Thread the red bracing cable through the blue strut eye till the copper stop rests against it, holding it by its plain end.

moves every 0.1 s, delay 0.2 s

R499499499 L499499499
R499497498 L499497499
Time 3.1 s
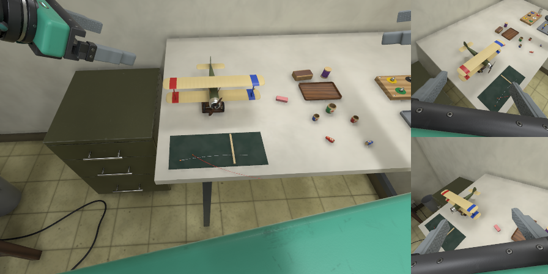C554 R596554358430543558565503576110e644603270 L460554343556561556567508426110e374589286

R499492498e500493500 L499493498e500494500
R499485499e500486500 L499487498e500488499
R499479498e500480500 L499480498e500482499
R499476498e501477501 L499476498e501478501
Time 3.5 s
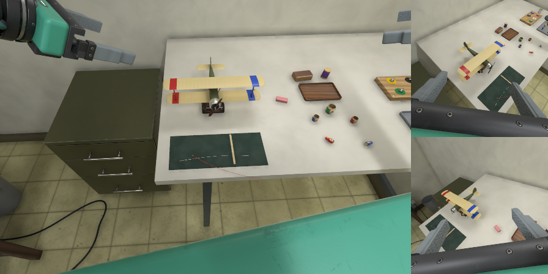C554 R596553358430543558565503576110e644603270 L460553342556561556567508426110e374589285

R499473499e502474502 L500473499e501475503
R500473499e502475502 L500474499e501476502
R500476499e501477501 L499477499e500478500
R499478498e500479500 L498478499e500480500
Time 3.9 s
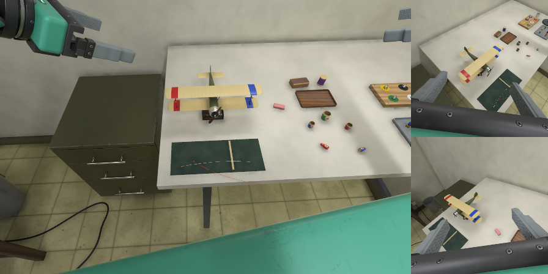C554 R596552358430543558565503576110e645602271 L460552343556561556567508426110e374588286

R498479498e500479500 L499478498e500480500
R499478499e500479500 L499478498e500480500
R499478499e500479500 L499479499e500480499
R499477498e500478500 L499478499e500479500
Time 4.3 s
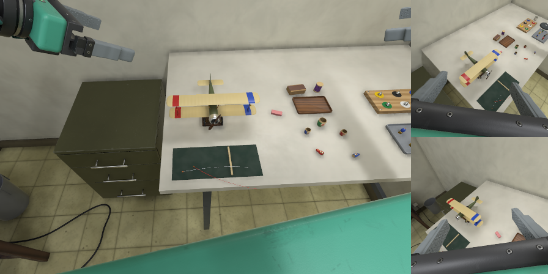C554 R596552358430543558565503576110e645602271 L460552342556561556567508426110e374588286

R499477498e500478500 L499478498e500479500
R499478498e500478500 L499478498e500480500
R499478499e500478500 L499478499e500480500
R499478499e500479500 L499479499e500480500
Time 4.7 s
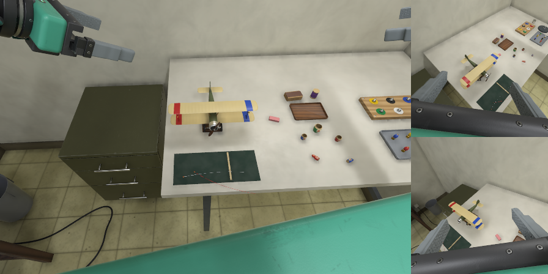C554 R596552358430543558565503576110e645603271 L460552342556561556567508426110e374589286

R499481499e499481500 L499482498e500482498
R499487498e498487498 L499488498e500487497
L499494499
hold
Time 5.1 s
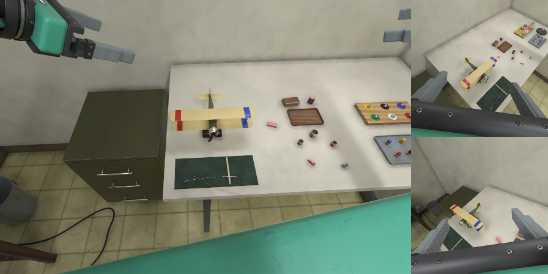C554 R596553358430543558565503576110e645603271 L460553342556561556567508426110e374589286

hold
hold
hold
R494506497495503501496
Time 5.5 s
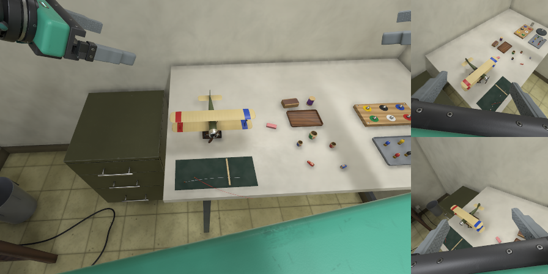C554 R596554358430543558565503576110e644603270 L460554343556561556567508426110e374589285

R488516495488507503489
R482526493481511505500 L499499498
R478532492476514506491
R475538492473516506500
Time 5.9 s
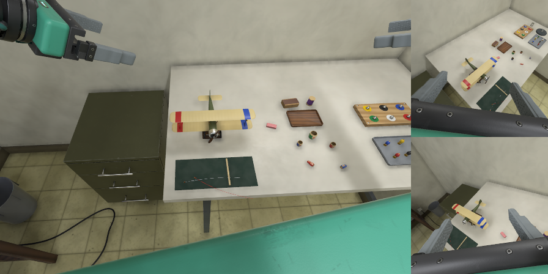C554 R592560357434549557571518568099e645603268 L460553343556561556567508426110e374589285

R473541491472518506491
R473542490472521506500
R473542490472523505491
R473541490473524504500
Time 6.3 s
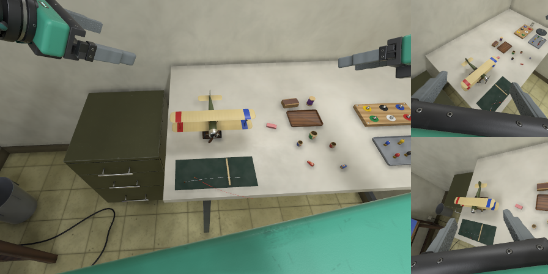C554 R581578354443566549582547532081e648600264 L460553343556561556567508426110e374589286

R472541490474525504491
R473541490475526503500e505480517
R473541490476527502492e501485524
R474541490478528501500e492498529
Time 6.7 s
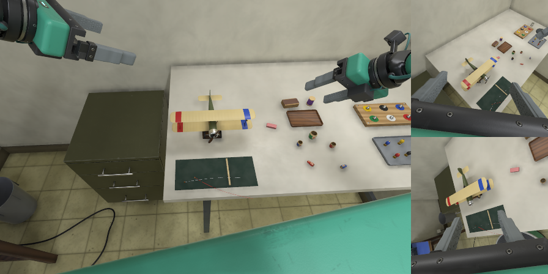C554 R570595350454579540583554487063e651594266 L460553343556561556567508426110e374589286

R474541490479529500492e482516532
R474540490480530499500e471532532
R473541490481531498495
R473541490482532497500
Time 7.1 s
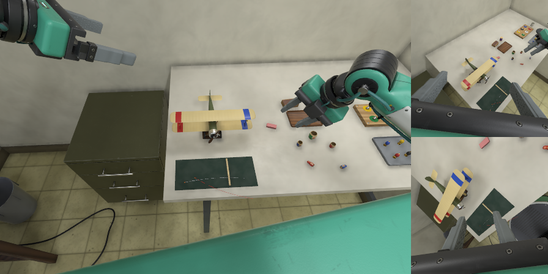C554 R559613347469591528566542438047e648593277 L460554343556561556567508426110e374589285

R473540490484532496500e463533524
R473540489485532495500e468521525
R474540489487532493500e466522521
R476539489489531493500
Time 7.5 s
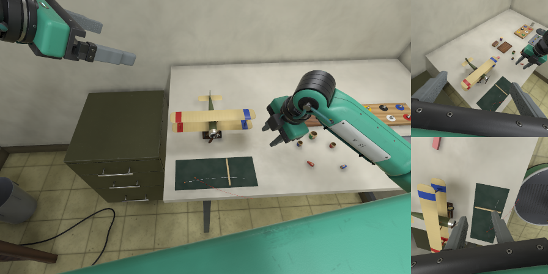C554 R548631343484598515530519406042e632609288 L460554342556561556567508426110e374589285

R478537488490527494497
R483535485493519495497
R489532482496511497500
R494526482499505499500
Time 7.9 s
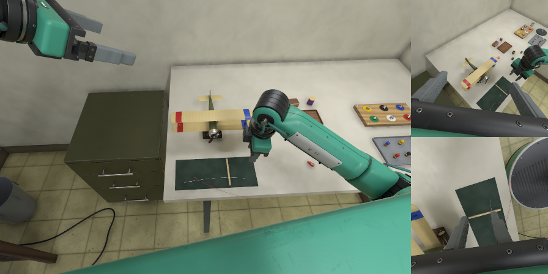C554 R537650337499600501487501401039e615623292 L460554342556561556567508426110e374589285

R497521485
R498515489500500500500
R499509492
R500504495
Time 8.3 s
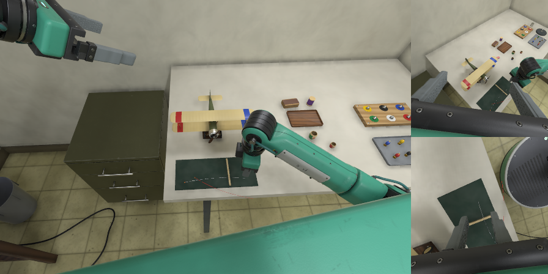C554 R535660331500600500482500402039e614626287 L460553342556561556567508426110e374589286

R500501498
hold
hold
hold
hold
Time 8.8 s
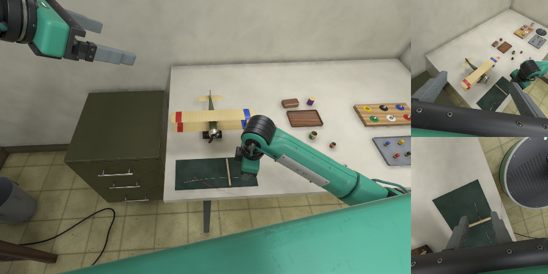C554 R535661330500600500482500402039e615627286 L460554342556561556567508426110e374589285

hold
R500498498
hold
R500499499
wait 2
R497506491500501500497
R495513483500502500493
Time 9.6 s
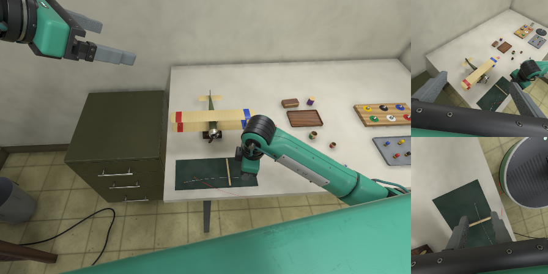C554 R535661330500600500482500402039e615627286 L460554342556561556567508426110e374589285

R493516479500502500500
R493516479500502500496
R493516479
R494515481500502500500
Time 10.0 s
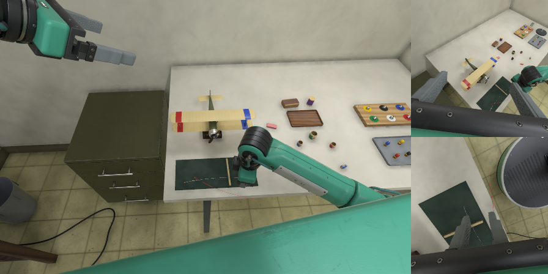C554 R532668322500600499480499402028e614630281 L460553342556561556567508426110e374589285

R496509488
R499503495
hold
hold
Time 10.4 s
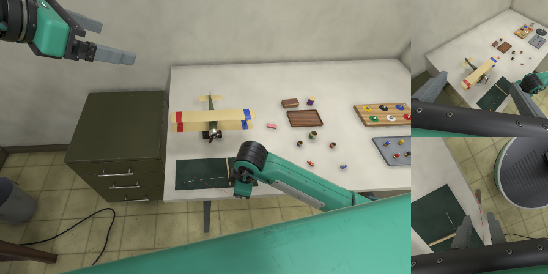C554 R531672317500600499478499402028e613632277 L460554342556561556567508426110e374589286

R500508500500500500488
R499517501500501500482
R499518501
R500514500
R500511500
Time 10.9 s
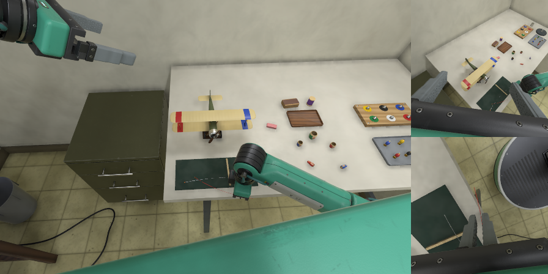C554 R530676317500600499477499403010e613632276 L460554342556561556567508426110e374589285

R500508499
hold
R500503499
hold
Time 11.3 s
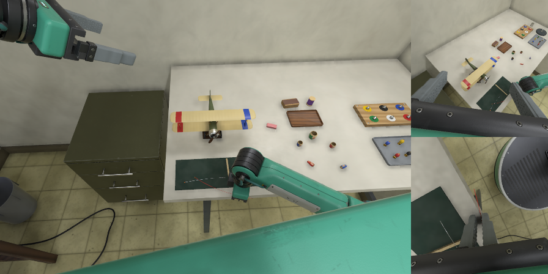C554 R530681318500600499477499403010e613633275 L460553342556561556567508426110e374589286

hold
R500502499
R500501499500500500497
hold
R500501499500500500497
hold
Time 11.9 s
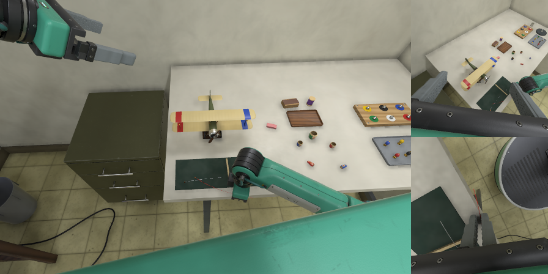C554 R530681318500600500477500403004e613633275 L460554343556561556567508426110e374589286

hold
hold
R502498498
R505495498
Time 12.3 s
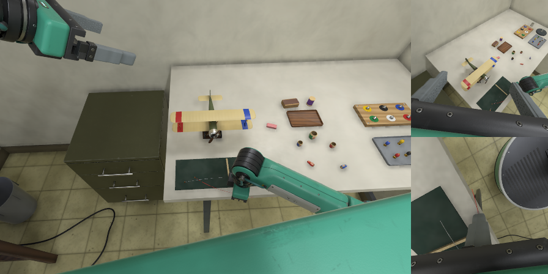C554 R530681318500600500477500403000e613633275 L460554343556561556567508426110e374589286

R513491497
R520487495500499501500
R517472499501496503500e522482504
R509455504501494504500
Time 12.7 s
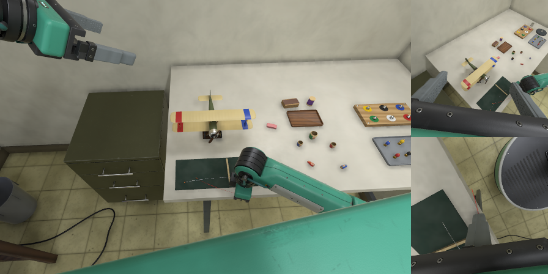C554 R534678317500600499477499403000e618630273 L460554342556561556567508426110e374589285

R504448508502492505500
R503452509502490505500
R503462511504488507500
R504473513505486508500 L501500498
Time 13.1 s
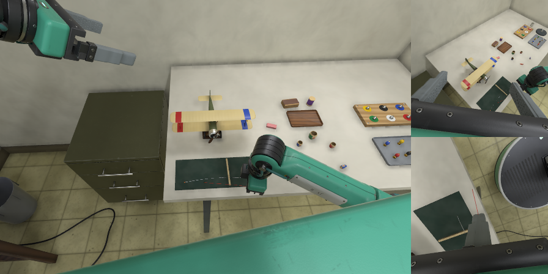C554 R538660319493600502487501401000e625622279 L460554343556561556567508426110e374589285

R505486516507483510500 L507507498502501500500
R505495518509480512500 L514517499504503501500
R505501518510479512500 L522528499506504501500
R505501518510479512500 L528536500507505501500
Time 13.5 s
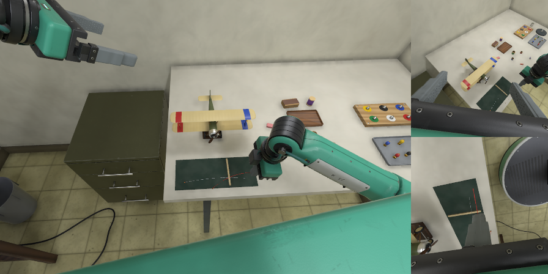C554 R540651326479598507509509401000e634614278 L462556342556560557566509425110e375592285

R505501519511480512500 L531541500508506502500
R505501519513480511500 L533544500509506502500
R505500518514480511500 L535545499509506502500
R505500518514481511500 L535546498509506502500
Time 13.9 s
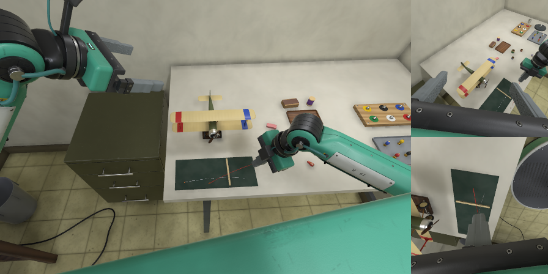C554 R541651333461592511533525409000e640607275 L472570343559556558560517422110e379601282

R505500518515482511500 L534546499510506501500
R505499518516482511500 L534546499510506501500
R506499518517483510500 L534545499509505502500
R506499518518484510500 L533545500509505502500
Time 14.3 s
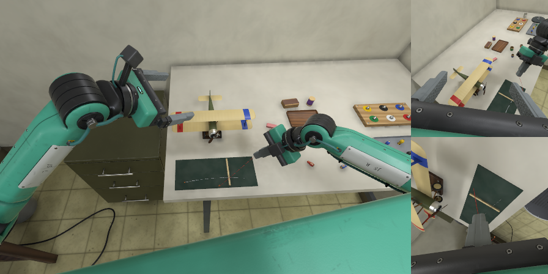C554 R544652341443581516550549429000e645601272 L488590343563549560552530420110e386616275

R506499518519485510500 L533545500510505502500
R506499518520485509500 L533545500510505502500
R506499518521486509500 L530543502508504502500
R505499519521487509500 L526541506506503501500
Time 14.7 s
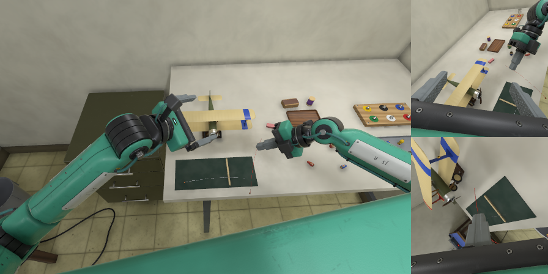C554 R547652351426564519555575462000e646601269 L505612343567542561543545422110e397629266

R503502520518489508500 L521538512504502500500
R500505520513492506500 L517535515502501500500
R496508518508496503500 L512529515
R493509516 L509524513
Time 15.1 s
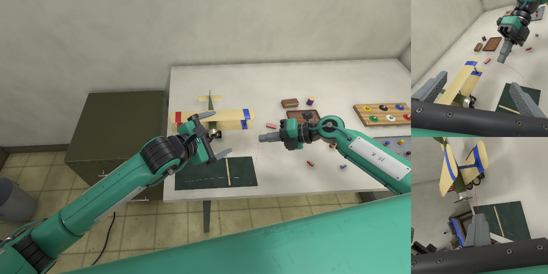C554 R549652359416550521549587491000e640610267 L515628346569538561539551424110e403634264

R493508511501500500500 L506516510
R495506507 L504511506e504498506
R498502503 L501505502
hold
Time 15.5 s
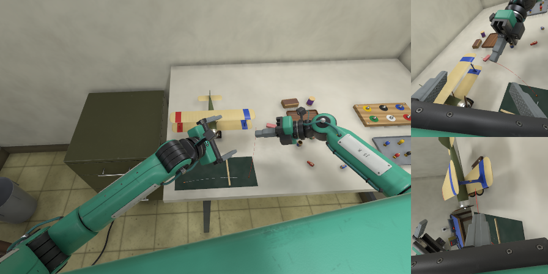C554 R546657366413545521546589500000e633617271 L520640353569538561539552424110e409635265

L499498499
hold
hold
hold
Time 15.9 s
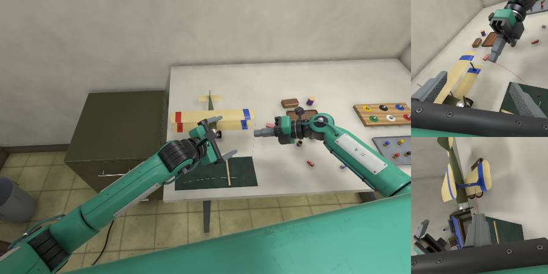C554 R546657367413545521546589500000e633617272 L520641353569538561539552424110e409635266

L499498498
hold
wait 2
R490500497
R482501495
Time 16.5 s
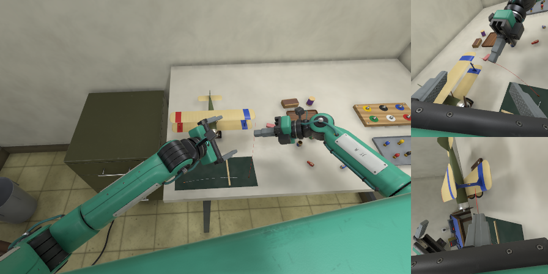C554 R546657367413545521546589499000e633617271 L520640353569538561539552424110e408635265

R479502495
R482501497
R489500500
R497498502
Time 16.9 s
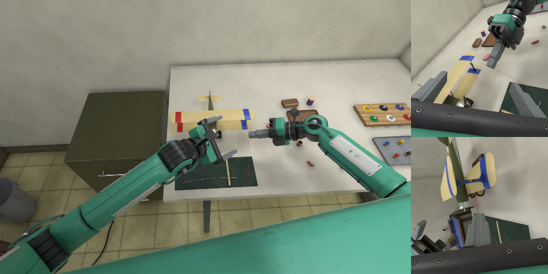C554 R540658366413545521546589499000e630619273 L520640353569538561539552424110e408635265

R500498502
hold
hold
hold
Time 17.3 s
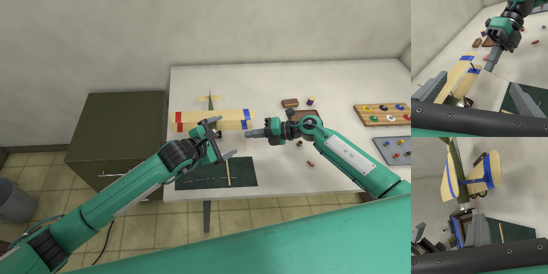C554 R538658367413545521546589499000e630620274 L520640353569538561539552424110e408635265

hold
hold
hold
R499499498
hold
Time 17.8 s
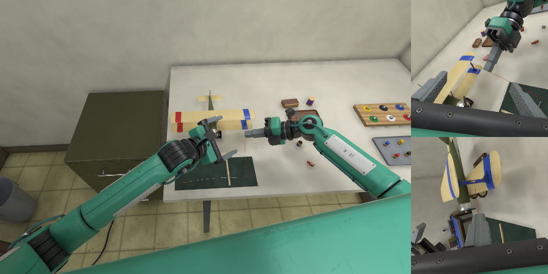C554 R538658367413545521546589499000e630620274 L520640353569538561539552424110e408635265

R499499499
hold
hold
R499498500
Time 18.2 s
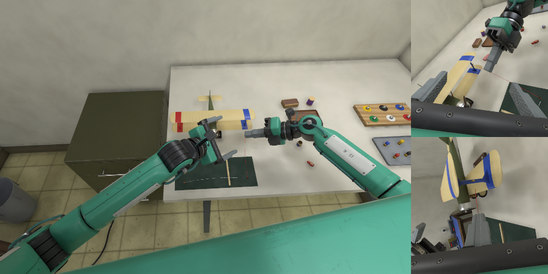C554 R538658366413545521546589499000e630620274 L520640353569538561539552424110e408635265

R499498502
R499498503
R500498504
R500499504
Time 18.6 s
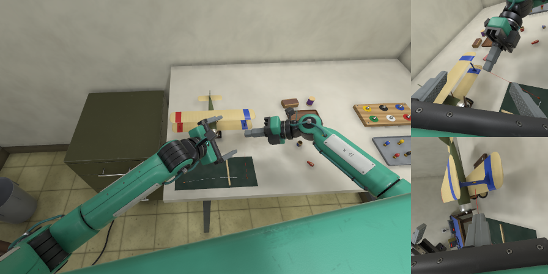C554 R538658367413545521546589500000e629620274 L520640353569538561539552424110e408635265

R500499504
R501498504
R501498505
R501499506
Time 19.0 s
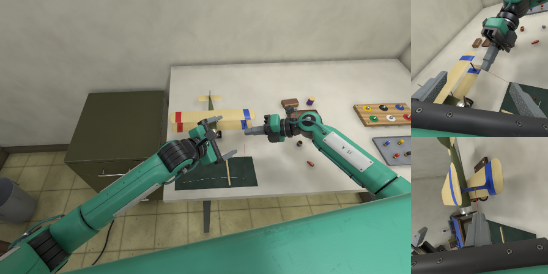C554 R538658370413545521546589499000e628620276 L520640353569538561539552424110e408635265

R501499507
R501498508
R502498509
R502499507
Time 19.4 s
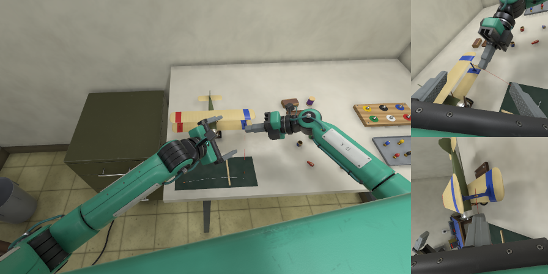C554 R539658373413545521546589500000e627620278 L520640353569538561539552424110e408635265

R500499504
hold
hold
hold
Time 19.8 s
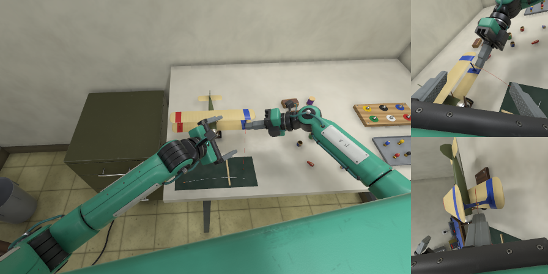C554 R539658376413545521546589500000e626620280 L520640353569538561539552424110e408635265

hold
R500498499
R500498499500500500510
R500499499500500500508
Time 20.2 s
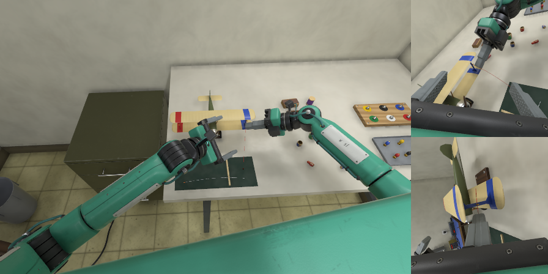C554 R539657376413545521546589500000e626620280 L520640353569538561539552424110e408635265

hold
hold
R501498498500500500504
R504496498
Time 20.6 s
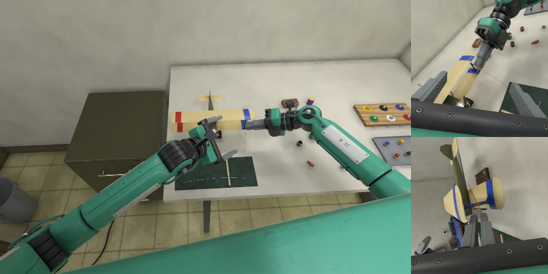C554 R540658376413545521546589499006e626620280 L520640353569538561539552424110e408635265

R508495500500500503500
R514495504500499510500
R517496510501499518508
R516497515501500525500
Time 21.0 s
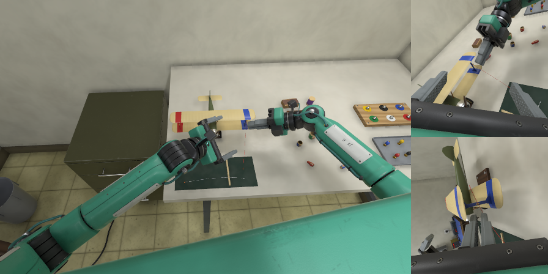C554 R544656377410540520540591499009e626621279 L520640353569538561539552424110e409635266

R510498516501500525500
R501499515501500519500
R494499511500500512500
R492499505
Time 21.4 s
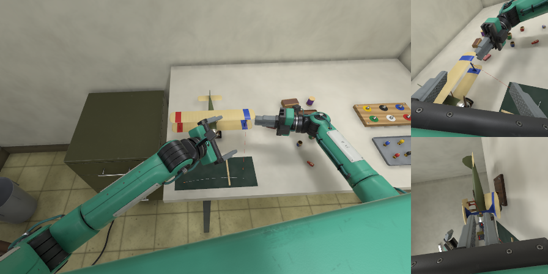C554 R548656383403510520511599500014e616628280 L520640353569538561539552424110e408635265

R493498501500500501503
hold
hold
hold
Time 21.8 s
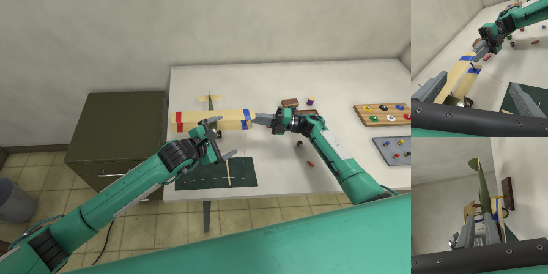C554 R546656385402503520503600500017e610631284 L520640353569538561539552424110e409635265

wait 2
R494500500501500499497
R488501502501500499496
R486500503500499500500
R488500502500500500503
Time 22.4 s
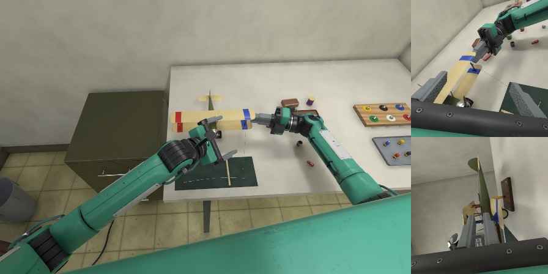C554 R543656386402504520504600501013e609631285 L520640353569538561539552424110e408635265

R489500501500500500500
R489499500
R493498500
hold
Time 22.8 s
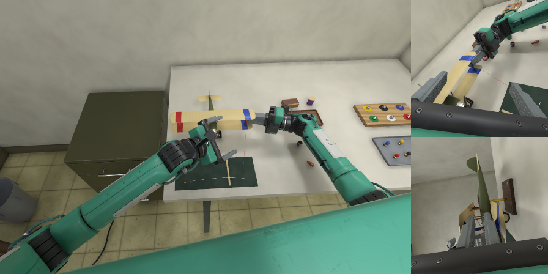C554 R539656387402503520504600501016e606631286 L520640353569538561539552424110e409635265

hold
R500499499500500500497
R499499499500500500496
hold
R499498499500500500497
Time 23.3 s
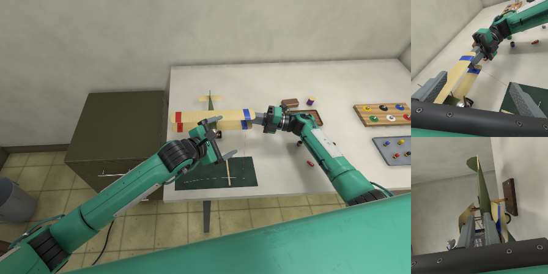C554 R538657387402503520504600500012e606632287 L520640353569538561539552424110e409635265

hold
R500499499500500500497
hold
hold
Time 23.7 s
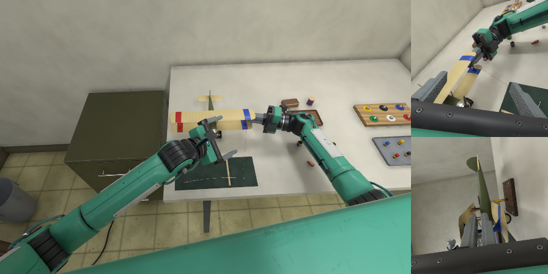C554 R538656387402503520504600500001e606632287 L520640353569538561539552424110e409635265

hold
hold
R499498503
R500498508
R501499513
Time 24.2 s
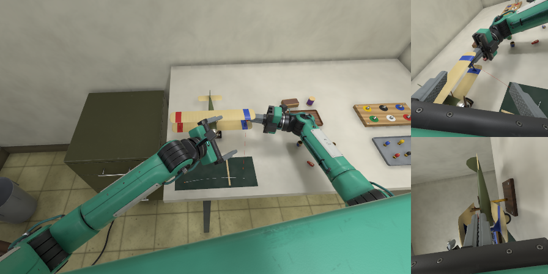C554 R538657387402503520503600500001e606631287 L520640353569538561539552424110e409635265

R501501517500500499500
R501501523501501495500
R501503528503502490500
R501505532504504484500
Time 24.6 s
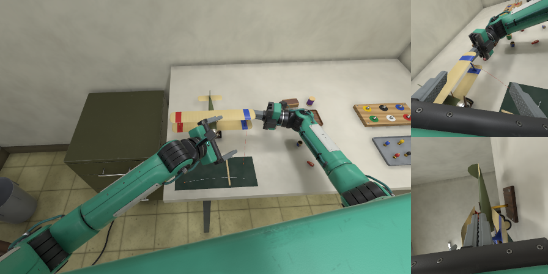C554 R539657394402505520505600500001e602629295 L520640353569538561539552424110e409635265

R501507534505505479500e496485524
R502507531506506476500
R501509526506506476500
R501509519506506476500
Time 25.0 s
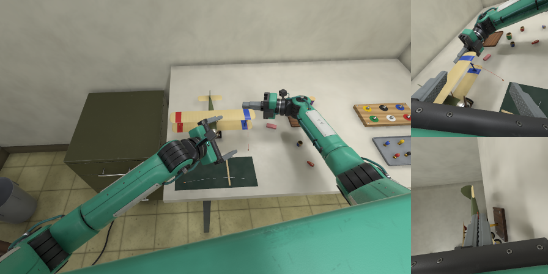C554 R539660408407527526530595506001e601622304 L520640353569538561539552424110e409635265

R500509514506506475500
R500509512506506475500
R500508512506505475500
R501509512505505475500
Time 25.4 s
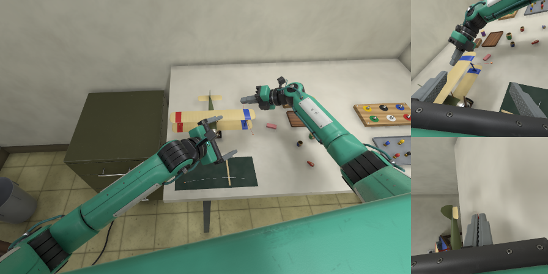C554 R540665417425555537563577510001e606617308 L520640353569538561539552424110e409635265

R501508512506506475500
R501507511506506476500
R501507511506505476500
R501506511505504479500
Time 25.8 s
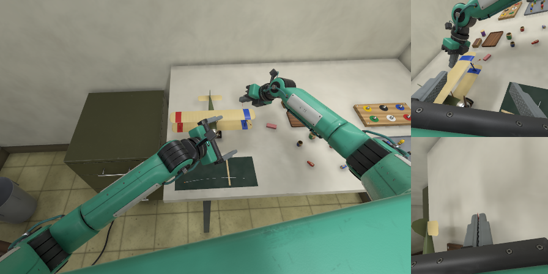C554 R540669423453574548587549510001e606611314 L520640353569538561539552424110e409635265

R501505510504504483500
R502504508503503488500
R500504506502502493500
R501503505501501496500
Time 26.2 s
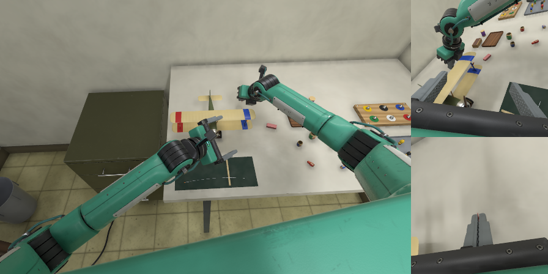C554 R541672427478580555597522507001e599610318 L520640353569538561539552424110e409635265

R499503504
R499502502
R499500501
hold
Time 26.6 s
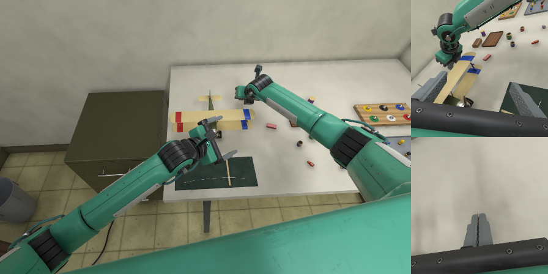C554 R541674430483581556598517506001e597610319 L520640353569538561539552424110e409635265

R500499500
hold
hold
R499499499500500500519
hold
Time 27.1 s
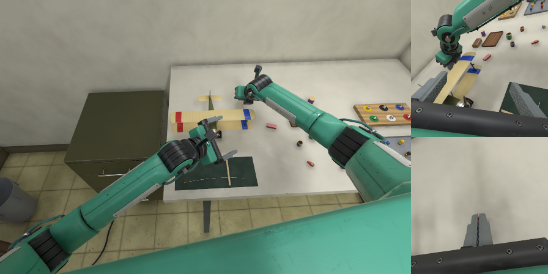C554 R541674431483581556598517506001e596610320 L520640353569538561539552424110e409635265

hold
hold
hold
hold
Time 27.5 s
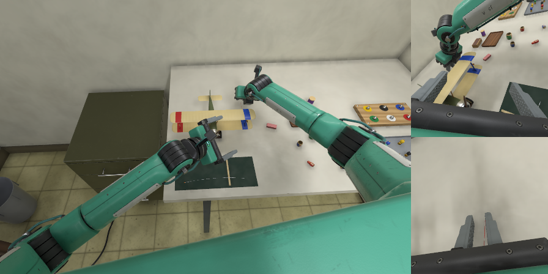C554 R541674431483581556598517506020e596610320 L520640353569538561539552424110e409635265

R500497498500500500508
R502489492
R504479486501500500506
R504471484
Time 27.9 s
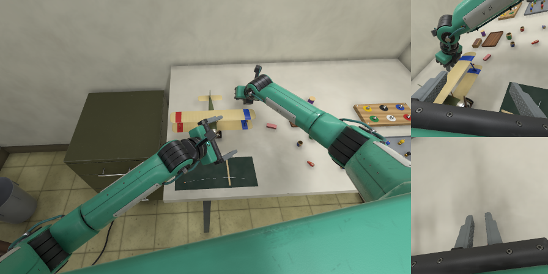C554 R541674430483581556598517506024e596610320 L520640353569538561539552424110e409635265

R503467485500500500500
R503463486
R503463487
R502476492
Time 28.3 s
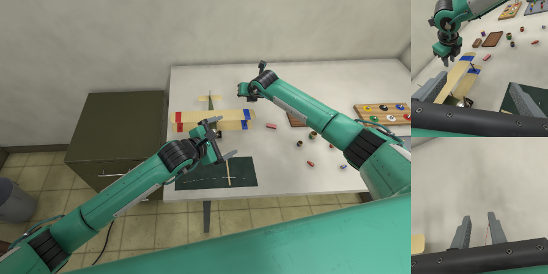C554 R543663425483580557598517506030e605608317 L520640353569538561539552424110e409635265

R500491497
hold
hold
hold
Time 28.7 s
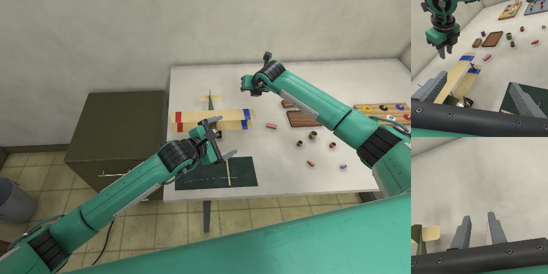C554 R544653422483581557598517506030e610605316 L520640353569538561539552424110e409635265

hold
hold
hold
hold
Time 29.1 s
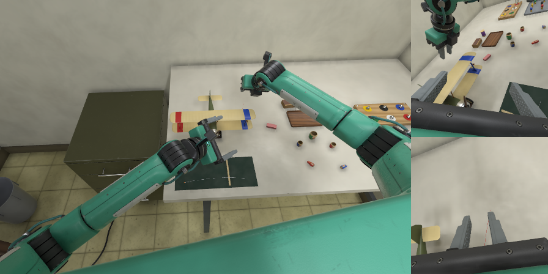C554 R544654422483581557598517506030e610605316 L520640353569538561539552424110e409635265

hold
hold
hold
hold
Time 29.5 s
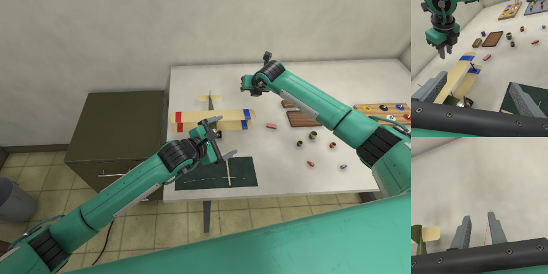C554 R544654422483581556598517506030e610605316 L520640353569538561539552424110e409635265

hold
hold
hold
hold
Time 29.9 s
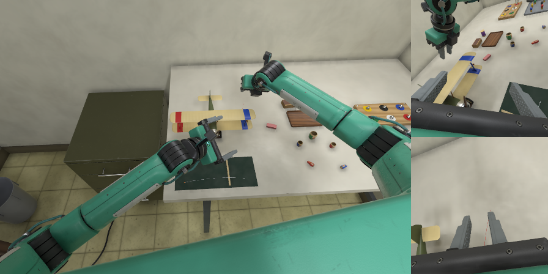C554 R544654421483581556598517506030e610605316 L520640353569538561539552424110e409635265

hold
hold
hold
hold
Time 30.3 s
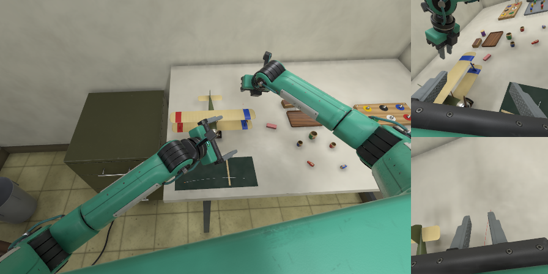C554 R544654421483581556598517506030e610605316 L520640353569538561539552424110e409635265

hold
hold
hold
hold
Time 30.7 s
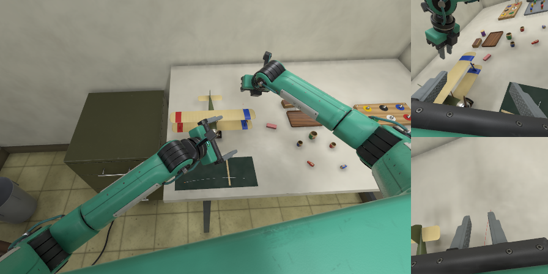C554 R544654422483581556598517506030e610605316 L520640353569538561539552424110e409635265

hold
hold
hold
hold
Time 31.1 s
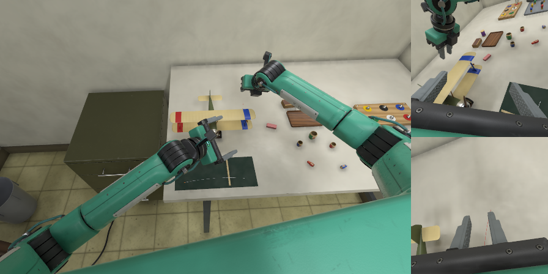C554 R544654422483581556598517506030e610605316 L520640353569538561539552424110e409635265

hold
hold
hold
hold
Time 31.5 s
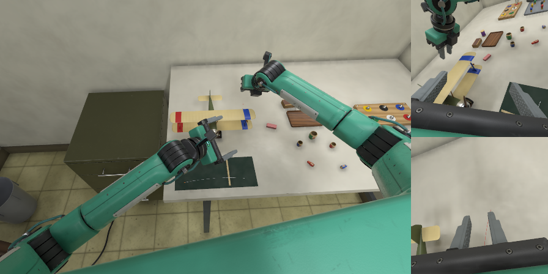C554 R544654422483581556598517506030e610605316 L520640353569538561539552424110e409635265

hold
hold
hold
hold
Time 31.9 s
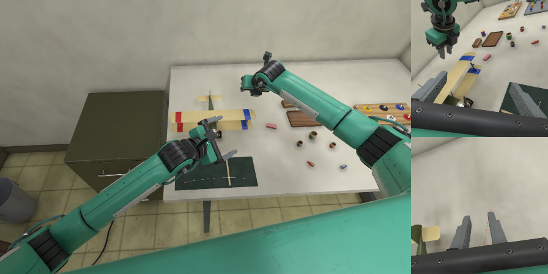C554 R544654422483581556598517506030e610605316 L520640353569538561539552424110e409635265

done
